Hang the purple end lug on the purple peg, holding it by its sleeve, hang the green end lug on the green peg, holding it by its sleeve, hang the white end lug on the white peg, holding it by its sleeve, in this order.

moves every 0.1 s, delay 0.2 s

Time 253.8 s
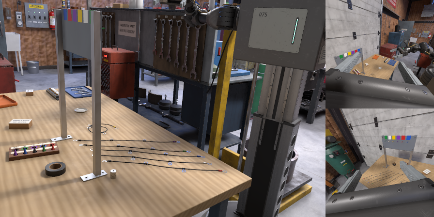C519 R505492571475529408403496525110e549500686 L573455511407507537538518591110e655457426

hold
R499503499
R498508497500500500491e501498501
R495518494502499502500e498497500
R489528491504497504490e491498498
R484541487509493508500
R480551484514490513488
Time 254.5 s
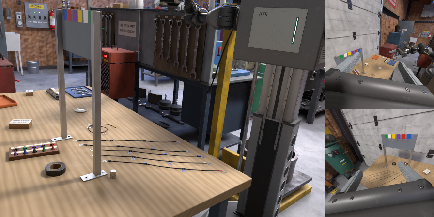C519 R503497570475530408403494524094e549500686 L573455511407507537538518591110e655457426

R479557482519487518500
R480559480521486520487
R482559478521486520500
R485559477521486520487
R488559476522485520500
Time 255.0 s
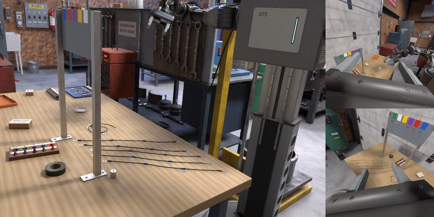C519 R494523561483550415406466500066e534497679 L573455511407507537538518591110e655457426

R491558474522485520488
R493557472521486520500
R496557471521486520490
R500555470521486520500
R504552468522485520493e458521429
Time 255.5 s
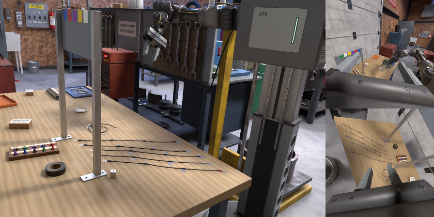C519 R488552549482572433426445461035e509499659 L573455511407507537537518591110e655457426

R508551467522485521500e463521419
R511548465521486521500
R515546465521486521500e478520401
R520544464521486520500e486509390
R524541465520486520500e499493378
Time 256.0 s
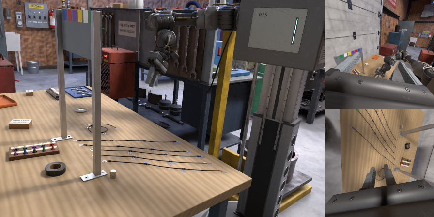C519 R491578533470585457460447425025e490510623 L573455511407507537538518591110e655457426

R527537466520486520497e515484368
R529532469520487520500e535485365
R532528471519487519500e555488370
R536525475518488518500e572492380
R540523481517488517500e588496393
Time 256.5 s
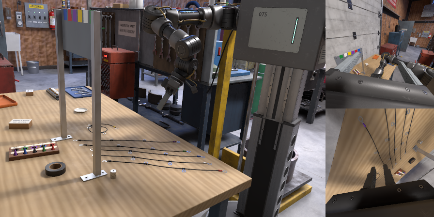C519 R503598516450584477496471404022e491509564 L573455510407507537538518591110e655457426

R542522487516489516500e596504411
R535524498512492512500e582514440
R524526507507496508500e556522467
R511523510e526524489
R502518506501500501500
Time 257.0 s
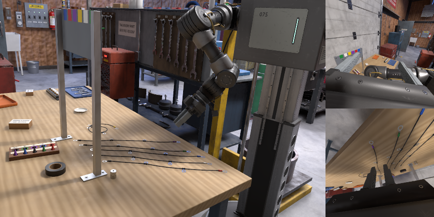C519 R521610509434574487518498402022e529510516 L574455510407507537538518591110e655457426

R498510503
hold
hold
hold
hold
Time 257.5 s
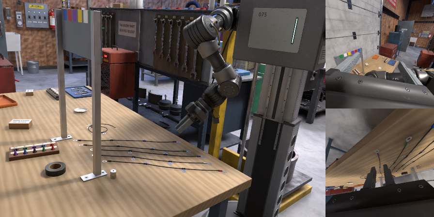C519 R522617511433573487518500402022e536517514 L573455511407507537538518591110e655457426

R497503500
R494507499
R491514498e491511507
R490519497e489517510
R493522498e491520510
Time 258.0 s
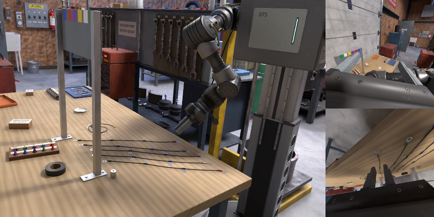C519 R521618511433573487518500402022e535518514 L573455511407507537538518591110e655457426

R496520499e496518507
R499515500e499514505
R500510500
hold
R500502500
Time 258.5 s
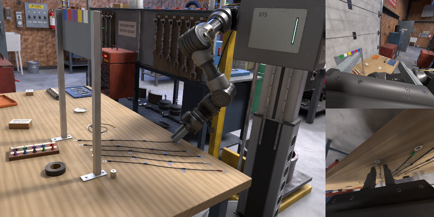C519 R519627510433573488518500402022e532526518 L573455510407507537538518591110e655457426

hold
R500500501500501500478
hold
hold
hold
hold
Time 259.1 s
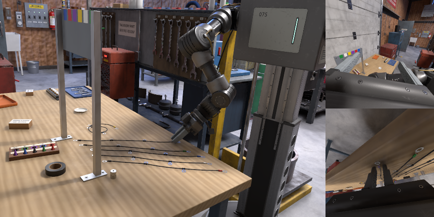C519 R519628510433573488517500402011e532527519 L573455510407507537538518591110e655457426

hold
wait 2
R500494500
R500487500
R499474500498502499500
R498464499494505498500e496466494
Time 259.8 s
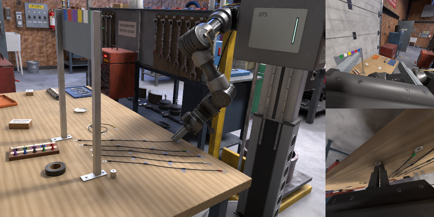C519 R519627510433573488518500402005e532527518 L573455510407507537538518591110e655457426

R497454499487511497500e499453491
R496448499481516496500e501445491
R493447499478520495500e498444497 Le500500500
R491449499477521494500e498442501
R489450499477522493500e494443507
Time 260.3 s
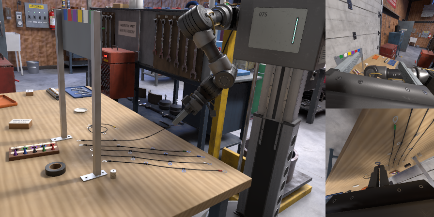C519 R517606510434573484501480402005e531508516 L573455510407507537538518591110e655457426

R488451499477522492500e487447515
R486451498477522492500e482450522
R484452498477521492500e480452528
R482453497477521492500e478453533
R480453497477521491500e476454540
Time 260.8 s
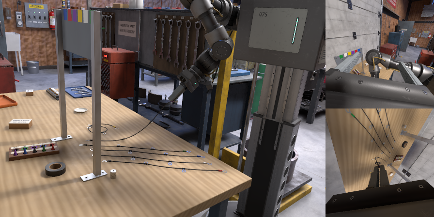C519 R512582509436574479463446424005e526481521 L573455510407507537538518591110e655457426

R478454497477521490500
R476455496478521490500e470466553
R473457496478521490500
R471459496478521489500
R469460495478522489500
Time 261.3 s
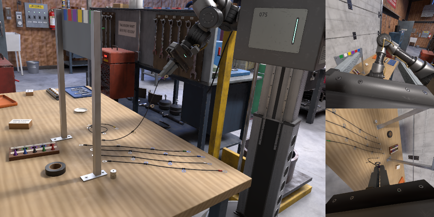C519 R501559508438574473433433468005e514460542 L573455510407507537538518591110e655457426

R468461493478521489500
R466463492478521488500e479498551
R464465492479521488500e478507548
R460467491479522487500
R459470490479521487500
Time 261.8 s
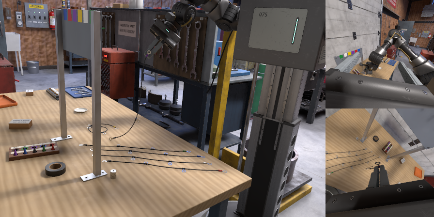C519 R485540505441574467419445520005e503453569 L573455510407507537538518591110e655457426

R458473488479521487500
R458477486480521487500
R456480483480522486500
R455484480482520487500
R456490479486515490500e497509490
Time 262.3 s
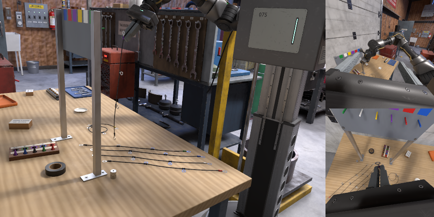C519 R465526500445575462426478564005e497457584 L573455511407507537538518591110e655457426

R461495480491510494500
R473499484
R484500488
R494500493
R499500498500500500500
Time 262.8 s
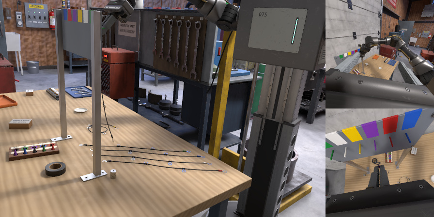C519 R446523491447575460439500579005e495462579 L573455510407507537538518591110e655457426

hold
hold
R500500500
hold
hold
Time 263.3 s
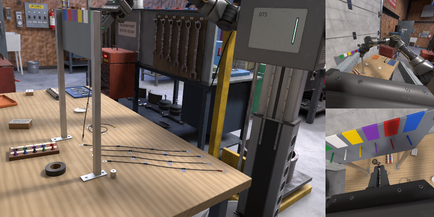C519 R445523490447574459439500579005e496463577 L573455511407507537538518591110e655457426

hold
hold
hold
hold
hold
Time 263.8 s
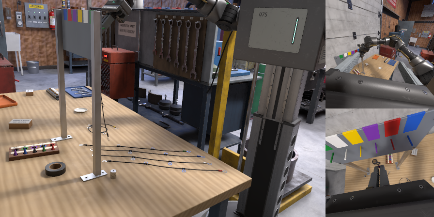C519 R445523490447574459439500579005e496463577 L573455510407507537538518591110e655457426

hold
hold
hold
hold
hold
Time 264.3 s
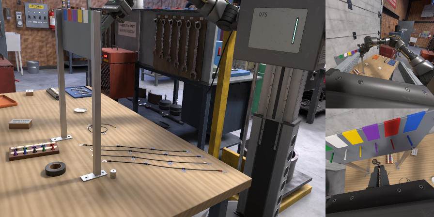C519 R445523490447574459439500579005e496463577 L573455510407507537538518591110e655457426

hold
hold
hold
hold
R497500498499500501500
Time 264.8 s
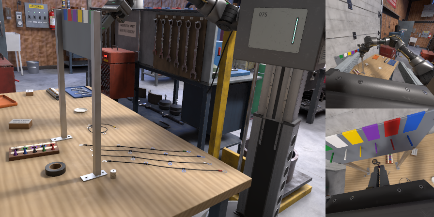C519 R445523490447574459439500579005e496463577 L573455510407507537538518591110e655457426

R493500496498500502500
R490500493498500503500
R489501492498500503500
R491501492498500502500
R493500494
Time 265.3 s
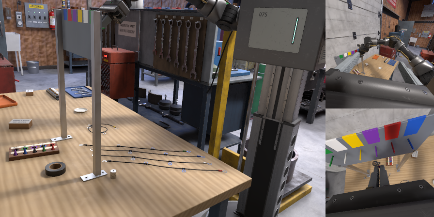C519 R442523488445572458439500579005e495464577 L573455511407507537538518591110e655457426

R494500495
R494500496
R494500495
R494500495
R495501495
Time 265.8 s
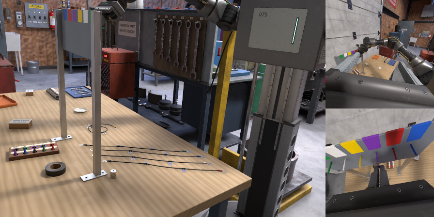C519 R438523486444571457439500579005e495466574 L573455511407507537538518591110e655457426

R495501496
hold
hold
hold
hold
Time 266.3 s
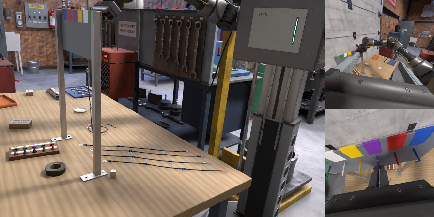C519 R436524484444571457439500579005e495467571 L573455510407507537538518591110e655457426

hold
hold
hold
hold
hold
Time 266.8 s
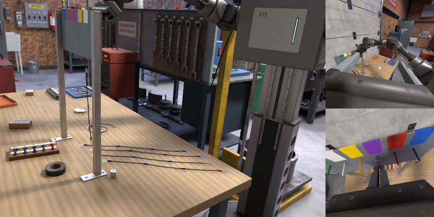C519 R436524484444571457439500579005e495467571 L573455510407507537538518591110e655457426

hold
hold
hold
R500500500500500500517
hold
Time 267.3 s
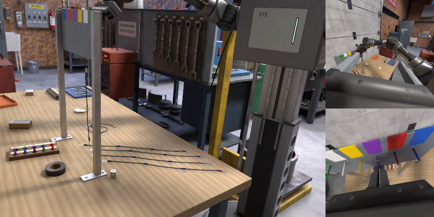C519 R436524484444571457439500579005e495467571 L573455511407507537538518591110e655457426

hold
hold
hold
hold
hold
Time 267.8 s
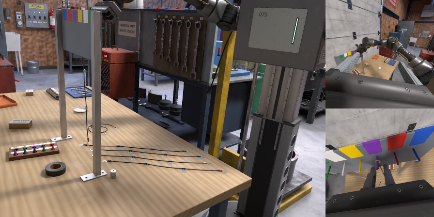C519 R436524484444571457439500579022e495467571 L573455511407507537538518591110e655457426

hold
hold
hold
hold
hold
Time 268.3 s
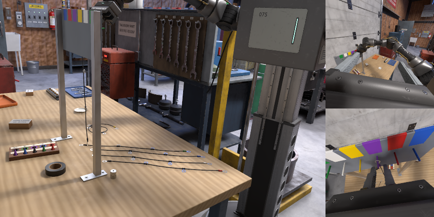C519 R436524484444571457439500579022e495467571 L573455510407507537538518591110e655457426

hold
hold
R505500503
R511500507
R521503513501499501500
R531506518503497503500
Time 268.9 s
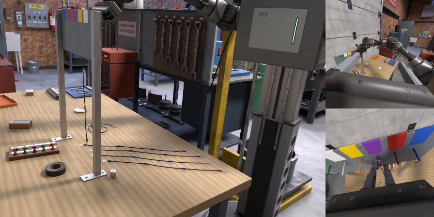C519 R436524484444571457439500579022e495467572 L573455510407507537538518591110e655457426

R541512519509492507500e501489516
R547517518515486511500e504487506
R548521515520482513500e507487496
R546523511522481514500e505495488
R544525508523481514500e505501479
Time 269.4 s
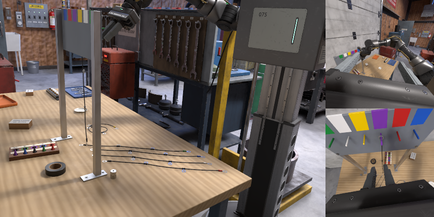C519 R453528492442570459432486572022e495463579 L573455511407507537538518591110e655457426

R542528506523481514500
R541529504523480513500
R541530504523480512500
R541530503523481512500e523496454
R541531501524481512500e528498448
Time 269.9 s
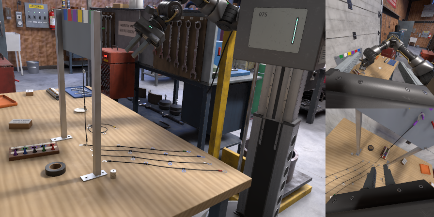C519 R474541495438571466422448534022e499462568 L573455511407507537538518591110e655457426

R540532500524481511500e529505448
R539534500524481510500e529513449
R537535500524481509500e532516450
R536535499524481509500e537516450
R535536498525481508500e540519452
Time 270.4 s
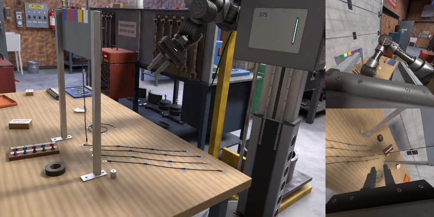C519 R494556495435571474431430483022e511463544 L573455510407507537538518591110e655457426

R535536498525481508500e541522456
R534537497524481507500e540528461
R533539497525480507500
R531540497525480506500
R530541497525480505500
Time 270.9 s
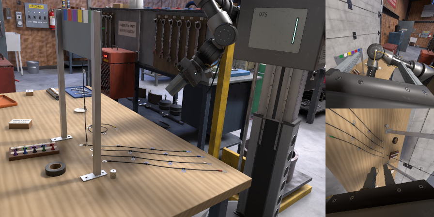C519 R511574494432572482454440435022e529474521 L573455510407507537538518591110e655457426

R527542497525481505500
R526544496525480504500
R524547496525480504500e525547487
R520547496523481503500e516554494
R514546497518486502500e507554500
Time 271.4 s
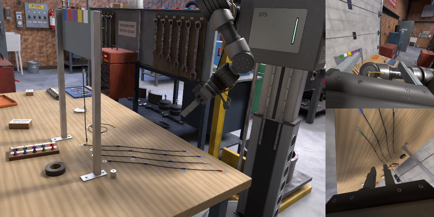C519 R526595492431572490486473405022e545493508 L573455511407507537538518591110e655457426

R507543498512491501500e502549504
R502532499e500535505
R500520500
R500509500
hold
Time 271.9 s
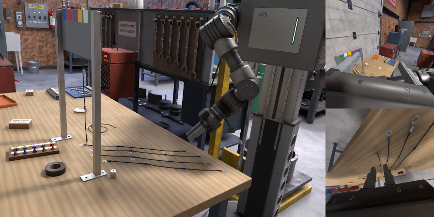C519 R532616490431572496507500400022e550517508 L573455510407507537538518591110e655457426

hold
hold
hold
R495504500
R491508500500499500500e491509505
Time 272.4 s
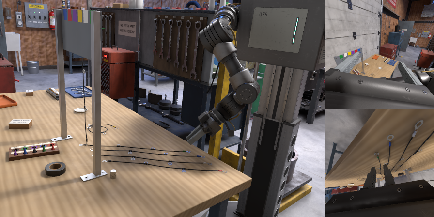C519 R532619490431572495507500400022e550519508 L573455510407507537538518591110e655457426

R489517500e487519509
R490523500e488525511
R492521500500499500500e493523509
R497514500e495516507
R500507500
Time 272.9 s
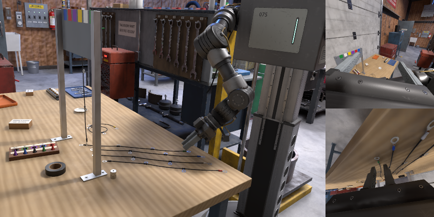C519 R527626490431572495508500400022e546526511 L573455510407507537538518591110e655457426

hold
hold
R500500500500500500478
hold
hold
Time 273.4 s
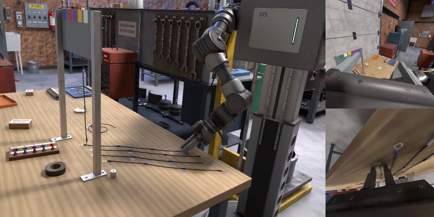C519 R527628490431572494508500400022e545530513 L573455510407507537538518591110e655457426

hold
hold
hold
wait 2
R500495500
R500487500
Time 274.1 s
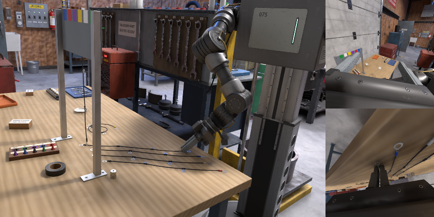C519 R527628490431572494508500400005e545530513 L573455510407507537538518591110e655457426

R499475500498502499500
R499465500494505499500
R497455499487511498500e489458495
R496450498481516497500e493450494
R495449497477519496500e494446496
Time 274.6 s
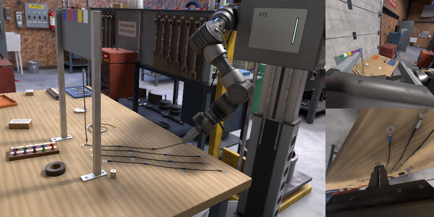C519 R527618490431572493504494400005e542523512 L573455510407507537538518591110e655457426

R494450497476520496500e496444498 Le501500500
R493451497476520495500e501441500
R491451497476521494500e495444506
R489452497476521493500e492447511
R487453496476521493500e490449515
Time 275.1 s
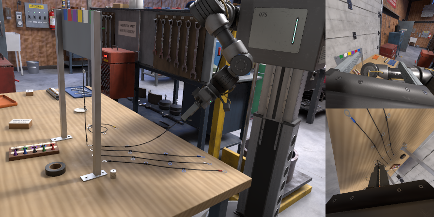C519 R524593489433573486472457414005e539496511 L573455510407507537538518591110e655457426

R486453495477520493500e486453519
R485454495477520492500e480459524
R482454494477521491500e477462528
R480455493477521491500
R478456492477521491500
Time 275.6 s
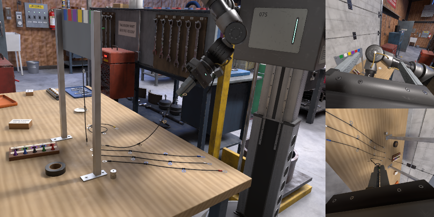C519 R517569487435573479441435453005e533472519 L573455510407507537538518591110e655457426

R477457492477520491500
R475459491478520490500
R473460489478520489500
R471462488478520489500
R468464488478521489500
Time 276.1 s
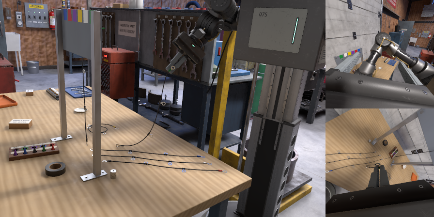C519 R506548483439574473422437504005e522458535 L573455510407507537538518591110e655457426

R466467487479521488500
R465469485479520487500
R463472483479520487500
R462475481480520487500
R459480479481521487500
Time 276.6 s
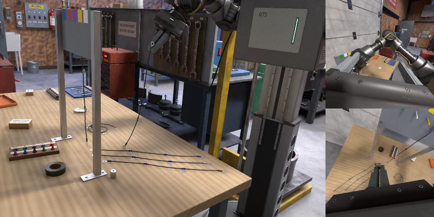C519 R490531476443575466422464551005e512454550 L573455510407507537538518591110e655457426

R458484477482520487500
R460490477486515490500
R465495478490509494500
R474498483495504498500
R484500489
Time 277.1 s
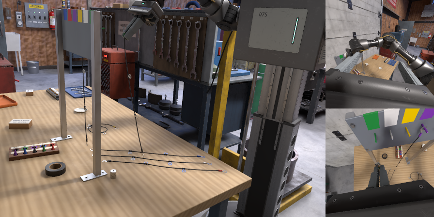C519 R469523466447576462439497579005e507459553 L573455510407507537538518591110e655457426

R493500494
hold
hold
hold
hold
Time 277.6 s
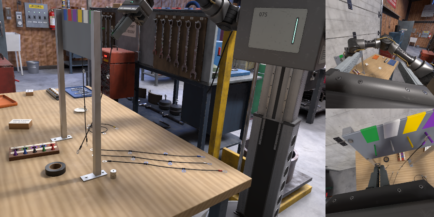C519 R463523462447575461441500581005e507463549 L573455510407507537538518591110e655457426

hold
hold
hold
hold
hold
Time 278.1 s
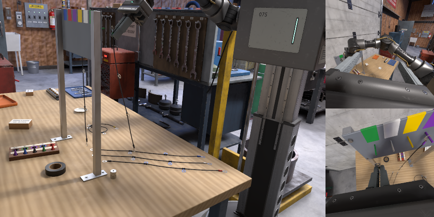C519 R463523462447575461441500581005e507463549 L573455510407507537538518591110e655457426

hold
hold
hold
hold
hold
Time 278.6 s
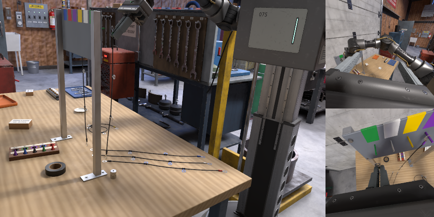C519 R463523462447575461441500581005e507463549 L573455510407507537538518591110e655457426

hold
hold
hold
hold
hold
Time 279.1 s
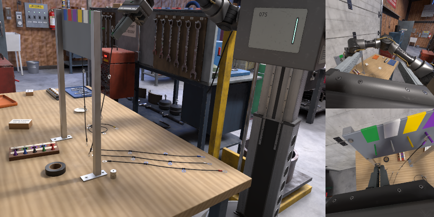C519 R463523462447575461441500581005e507463549 L573455510407507537538518591110e655457426

hold
hold
hold
hold
hold
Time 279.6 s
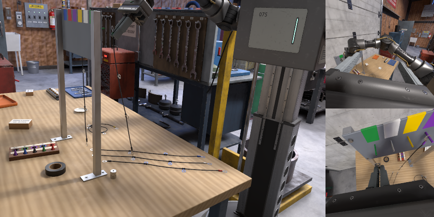C519 R463523462447575461441500581005e507463549 L573455510407507537538518591110e655457426

hold
hold
hold
R498500499499500501500
R496500497497500503500
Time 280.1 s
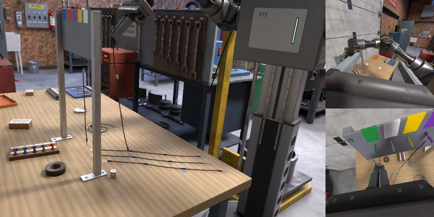C519 R463523462447575461441500581005e507463549 L573455510407507537538518591110e655457426

R493501495495500506500
R491500493493500509500
R491500493494500508500
R492500495496500506500
R494501496
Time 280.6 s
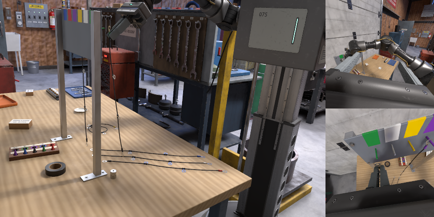C519 R460523460440567456441500581005e506464550 L573455510407507537538518591110e655457426

R495501496499500501500
R495501495
R494500496
R495500496
R495500496
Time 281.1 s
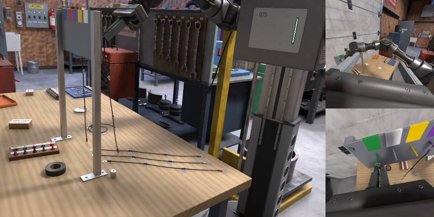C519 R457524457438564454441500581005e505466549 L573455510407507537538518591110e655457426

R496501496
R496501497
hold
R499500500
hold
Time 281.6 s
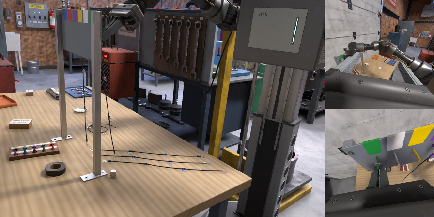C519 R455524456438564454441500581005e506468547 L573455510407507537538518591110e655457426

hold
hold
hold
hold
hold
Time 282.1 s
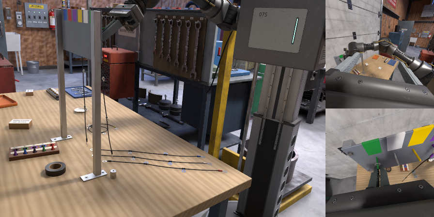C519 R455524456438564454441500581005e506468547 L573455511407507537538518591110e655457426

hold
hold
hold
hold
hold
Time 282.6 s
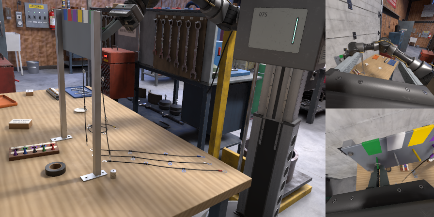C519 R455524456438564454441500581005e506468547 L573455510407507537538518591110e655457426

R500500500500500500517
hold
hold
hold
hold
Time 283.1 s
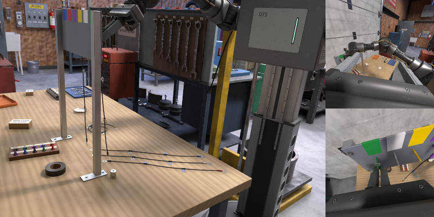C519 R455524456438564454441500581014e506468547 L573455510407507537538518591110e655457426

hold
hold
hold
hold
hold
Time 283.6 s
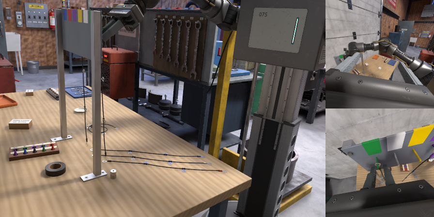C519 R455524456438564454441500581022e506468547 L573455510407507537538518591110e655457426

hold
hold
hold
hold
hold
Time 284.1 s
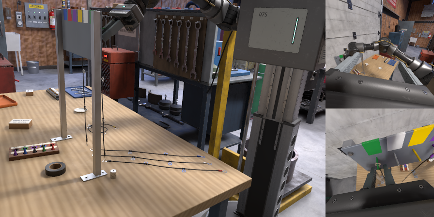C519 R455524456438564454441500581022e506468547 L573455510407507537538518591110e655457426

hold
R504501503
R510504505
R518513507499501499500
R524523507497504498500
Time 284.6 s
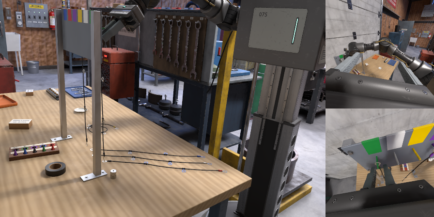C519 R456525456438564454441500581022e506468548 L573455510407507537538518591110e655457426

R526534504493510494500e499513493
R525540499488517491500e503519485
R524540496485521488500e504526480
R522538495484523487500e505529479
R520535495483524487500
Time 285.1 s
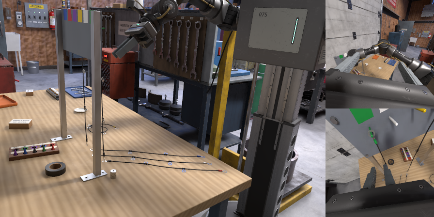C519 R467539458436564457455515588022e505472546 L573455511407507537538518591110e655457426

R520535494482525488500
R521534494482525489500
R521534493482524489500
R521533492482524489500
R522534492482524489500
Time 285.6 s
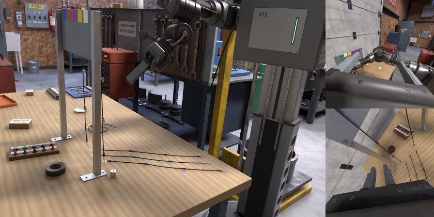C519 R477556455433565464499547588022e508487536 L573455511407507537538518591110e655457426

R522533492482524490500
R523532493481524491500
R523531493481524491500
R524531493481524491500
R525530492481525491500
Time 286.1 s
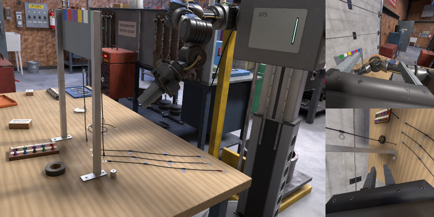C519 R488573451431566471540568561022e517503526 L573455510407507537538518591110e655457426

R527530492481524492500
R528529493481524492500e532525484
R528528494481524493500
R529526494481525493500
R531526495481525494500
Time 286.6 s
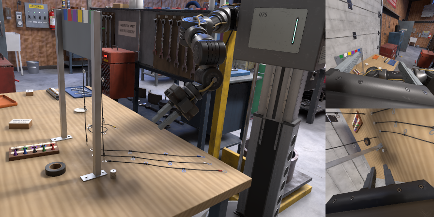C519 R501588447430568478567573514022e530518517 L573455510407507537538518591110e655457426

R532525496480524494500
R533524498480524494500
R533522499480524495500e529522497
R535520501480525495500e525525501
R535518504481525495500e517528506
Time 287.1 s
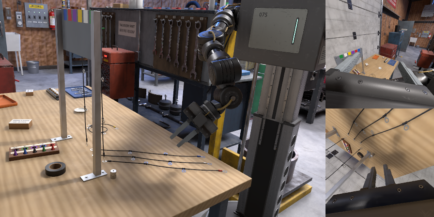C519 R516600444429569485568562461022e547529512 L573455510407507537538518591110e655457426

R536516507481524496500e512530509
R535514512481524497500e511530511
R535511516480524497500e511528511
R534508520480525497500e510530514
R531506524480525498500e508537521
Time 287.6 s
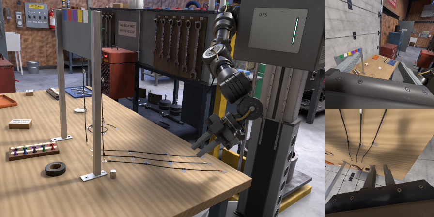C519 R534608447429570493545537419022e556542514 L573455510407507537538518591110e655457426

R526506531481525498500e504547532
R521507537482524498500e500551539
R514513538486518499500e496543539
R507518534491512500500e492531533
R502519522
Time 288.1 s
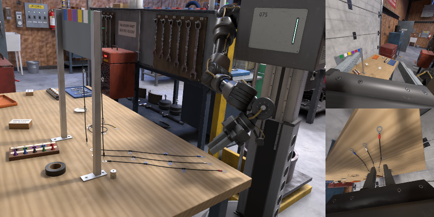C519 R548612461430571500506506400022e560562526 L573455510407507537538518591110e655457426

R499516510499502500500
R499509502
hold
R500500500
hold
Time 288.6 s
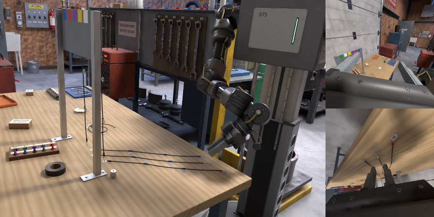C519 R548619469430571501499500400022e557570536 L573455510407507537538518591110e655457426

hold
R496504500
R492509499
R489517499
R489522500500499500500
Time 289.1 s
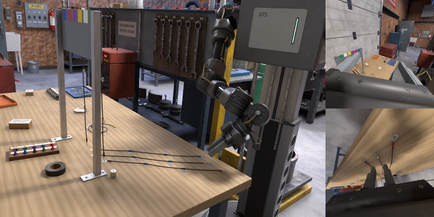C519 R548620469430571501499500400022e557570535 L573455511407507537538518591110e655457426

R492521501
R496515501
R499507500499500500500
hold
R501500500
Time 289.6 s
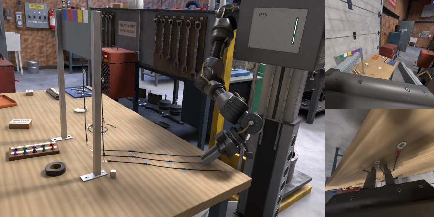C519 R544628469429571501500500400022e555569535 L573455510407507537538518591110e655457426

R501500500500500500478
hold
R500500500
hold
hold
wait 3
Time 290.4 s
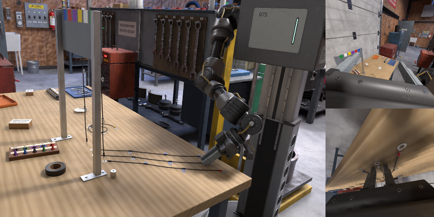C519 R544628469429571500499500400017e555569535 L573455510407507537538518591110e655457426

hold
hold
hold
hold
R500495500
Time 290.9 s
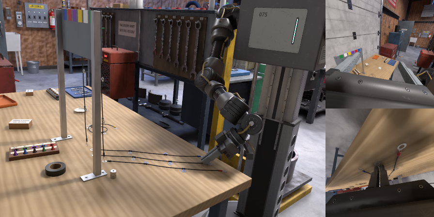C519 R544628469429571500499500400005e555569535 L573455510407507537538518591110e655457426

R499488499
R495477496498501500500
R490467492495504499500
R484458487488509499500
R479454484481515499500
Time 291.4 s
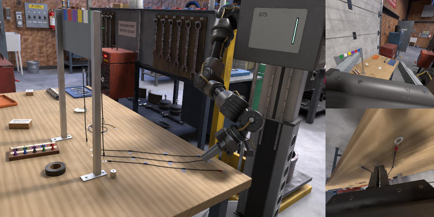C519 R543624468430571500499499400005e554569535 L573455510407507537538518591110e655457426

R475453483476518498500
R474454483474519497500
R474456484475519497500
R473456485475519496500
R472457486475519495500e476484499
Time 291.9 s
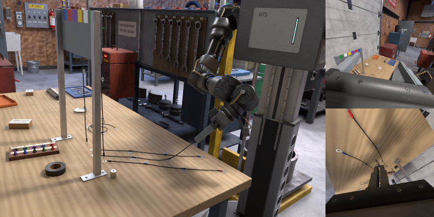C519 R533602461431572494475469408005e546565536 L573455510407507537538518591110e655457426

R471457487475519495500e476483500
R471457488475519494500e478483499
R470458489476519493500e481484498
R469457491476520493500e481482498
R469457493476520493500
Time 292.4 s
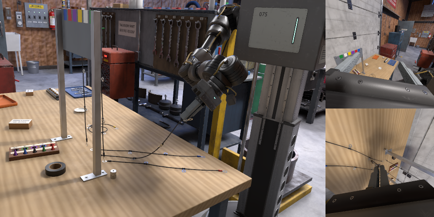C519 R519581454434573485446439442005e535558535 L573455510407507537538518591110e655457426

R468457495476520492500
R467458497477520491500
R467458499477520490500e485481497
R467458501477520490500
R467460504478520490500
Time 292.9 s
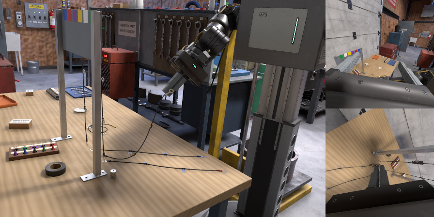C519 R503560451437574477425434492005e528550534 L573455510407507537538518591110e655457426

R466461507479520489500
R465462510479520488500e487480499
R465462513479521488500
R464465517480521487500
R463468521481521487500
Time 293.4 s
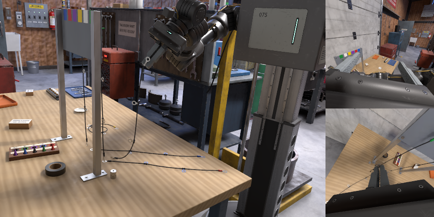C519 R487540454442575469420456541005e521541533 L573455510407507537538518591110e655457426

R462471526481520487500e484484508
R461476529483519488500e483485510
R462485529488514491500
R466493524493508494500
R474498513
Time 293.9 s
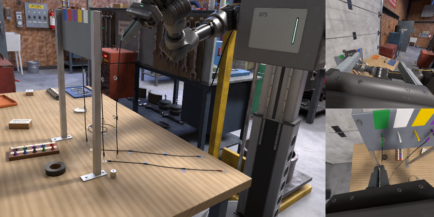C519 R468525465447576463435492576005e514532536 L573455510407507537538518591110e655457426

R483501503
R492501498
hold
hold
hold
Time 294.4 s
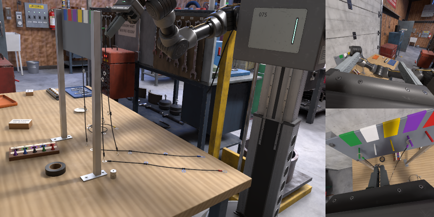C519 R457523471448577462441500581005e512531537 L573455510407507537538518591110e655457426

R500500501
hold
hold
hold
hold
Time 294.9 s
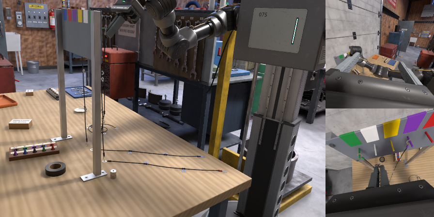C519 R457523471448576462441500581005e512531537 L573455511407507537538518591110e655457426

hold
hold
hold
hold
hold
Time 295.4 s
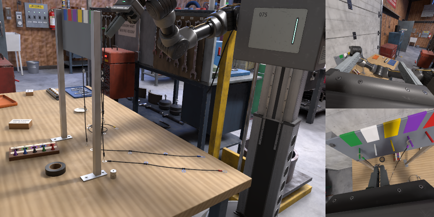C519 R457523471448576462441500581005e512531537 L573455511407507537538518591110e655457426

hold
hold
hold
hold
hold
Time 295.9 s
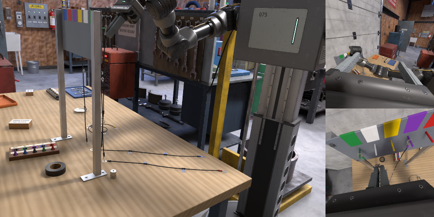C519 R457523471448576462441500581005e512531537 L573455510407507537538518591110e655457426

hold
hold
hold
R497500499499501501500
R495500497
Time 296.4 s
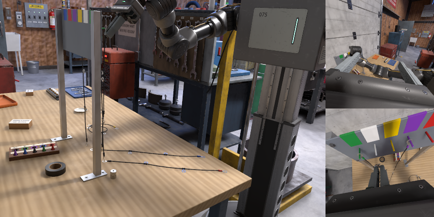C519 R457523471448576462441500581005e512531537 L573455510407507537538518591110e655457426

R492501494498502502500
R491500493498503503500
R492500493
R494500495499501502500e505495493
R494500496e505494492
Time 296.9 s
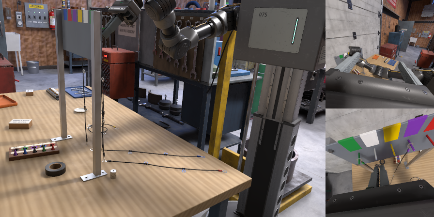C519 R453524469445574462443500582005e514531535 L573455510407507537538518591110e655457426

R495500496e505494492
R495500496e505493492
R494500496
R495501496
R496500497
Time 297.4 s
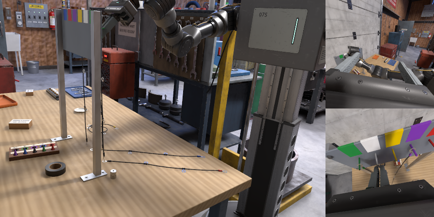C519 R450524467444573461443500582005e516528531 L573455510407507537538518591110e655457426

R498500499
hold
R500500500
hold
hold
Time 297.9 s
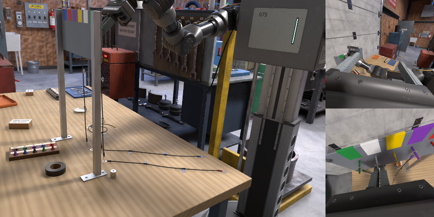C519 R449524466444573461444500583005e518527530 L573455510407507537538518591110e655457426

hold
hold
hold
hold
hold
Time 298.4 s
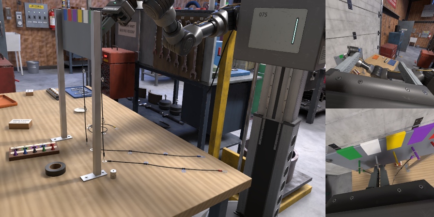C519 R449524466444573461444500583005e518527530 L573455510407507537538518591110e655457426

hold
hold
hold
hold
hold
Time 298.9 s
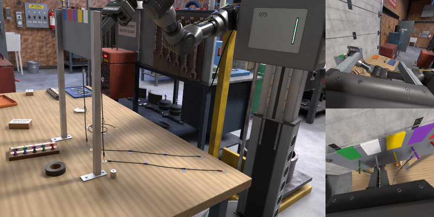C519 R449524466444573461444500583005e518527530 L573455510407507537538518591110e655457426

hold
hold
hold
hold
hold
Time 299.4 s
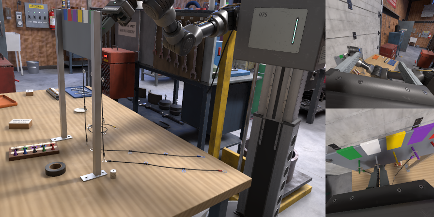C519 R449524466444573461444500583005e518527530 L573455510407507537538518591110e655457426

hold
hold
hold
hold
hold
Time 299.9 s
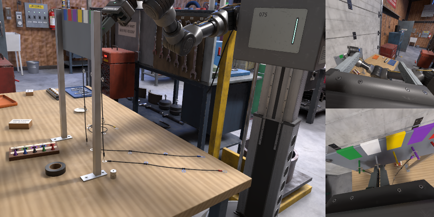C519 R449524466444573461444500583005e518527530 L573455510407507537538518591110e655457426

hold
R500500500500500500517
hold
hold
hold
hold
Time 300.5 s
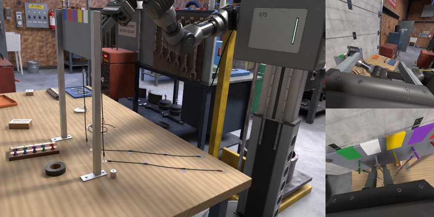C519 R449524466444573461444500583022e518527530 L573455510407507537538518591110e655457426

hold
R502499502
R505499505
R511499510
R520500516
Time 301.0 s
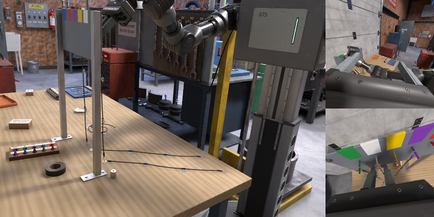C519 R449524466444573461444500583022e518527530 L573455510407507537538518591110e655457426

R527500521500500500519
R530501523
R527501521500500499525
R520501515
R512501509
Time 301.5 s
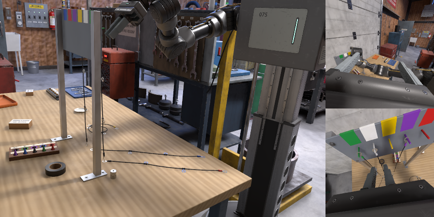C519 R459524473443572461444500583022e509531541 L573455510407507537538518591110e655457426

R506501503
hold
hold
hold
hold
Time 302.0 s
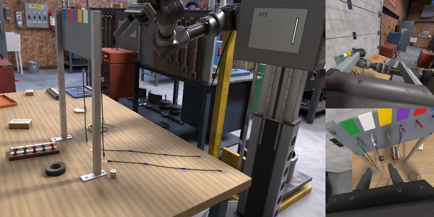C519 R465524477443573461444500583047e504531548 L573455510407507537538518591110e655457426

R500499501
hold
hold
hold
hold
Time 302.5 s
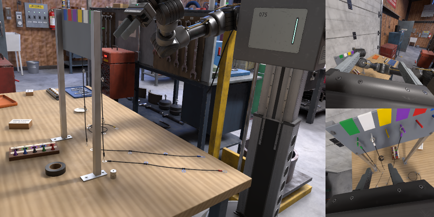C519 R465524477444573461444500583047e504531548 L573455511407507537538518591110e655457426

hold
hold
hold
hold
hold
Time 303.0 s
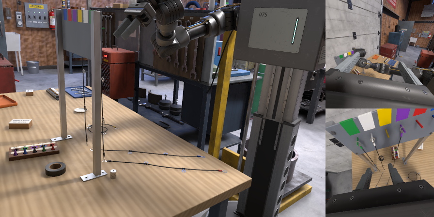C519 R465524477444573461444500583047e504531548 L573455511407507537538518591110e655457426

done
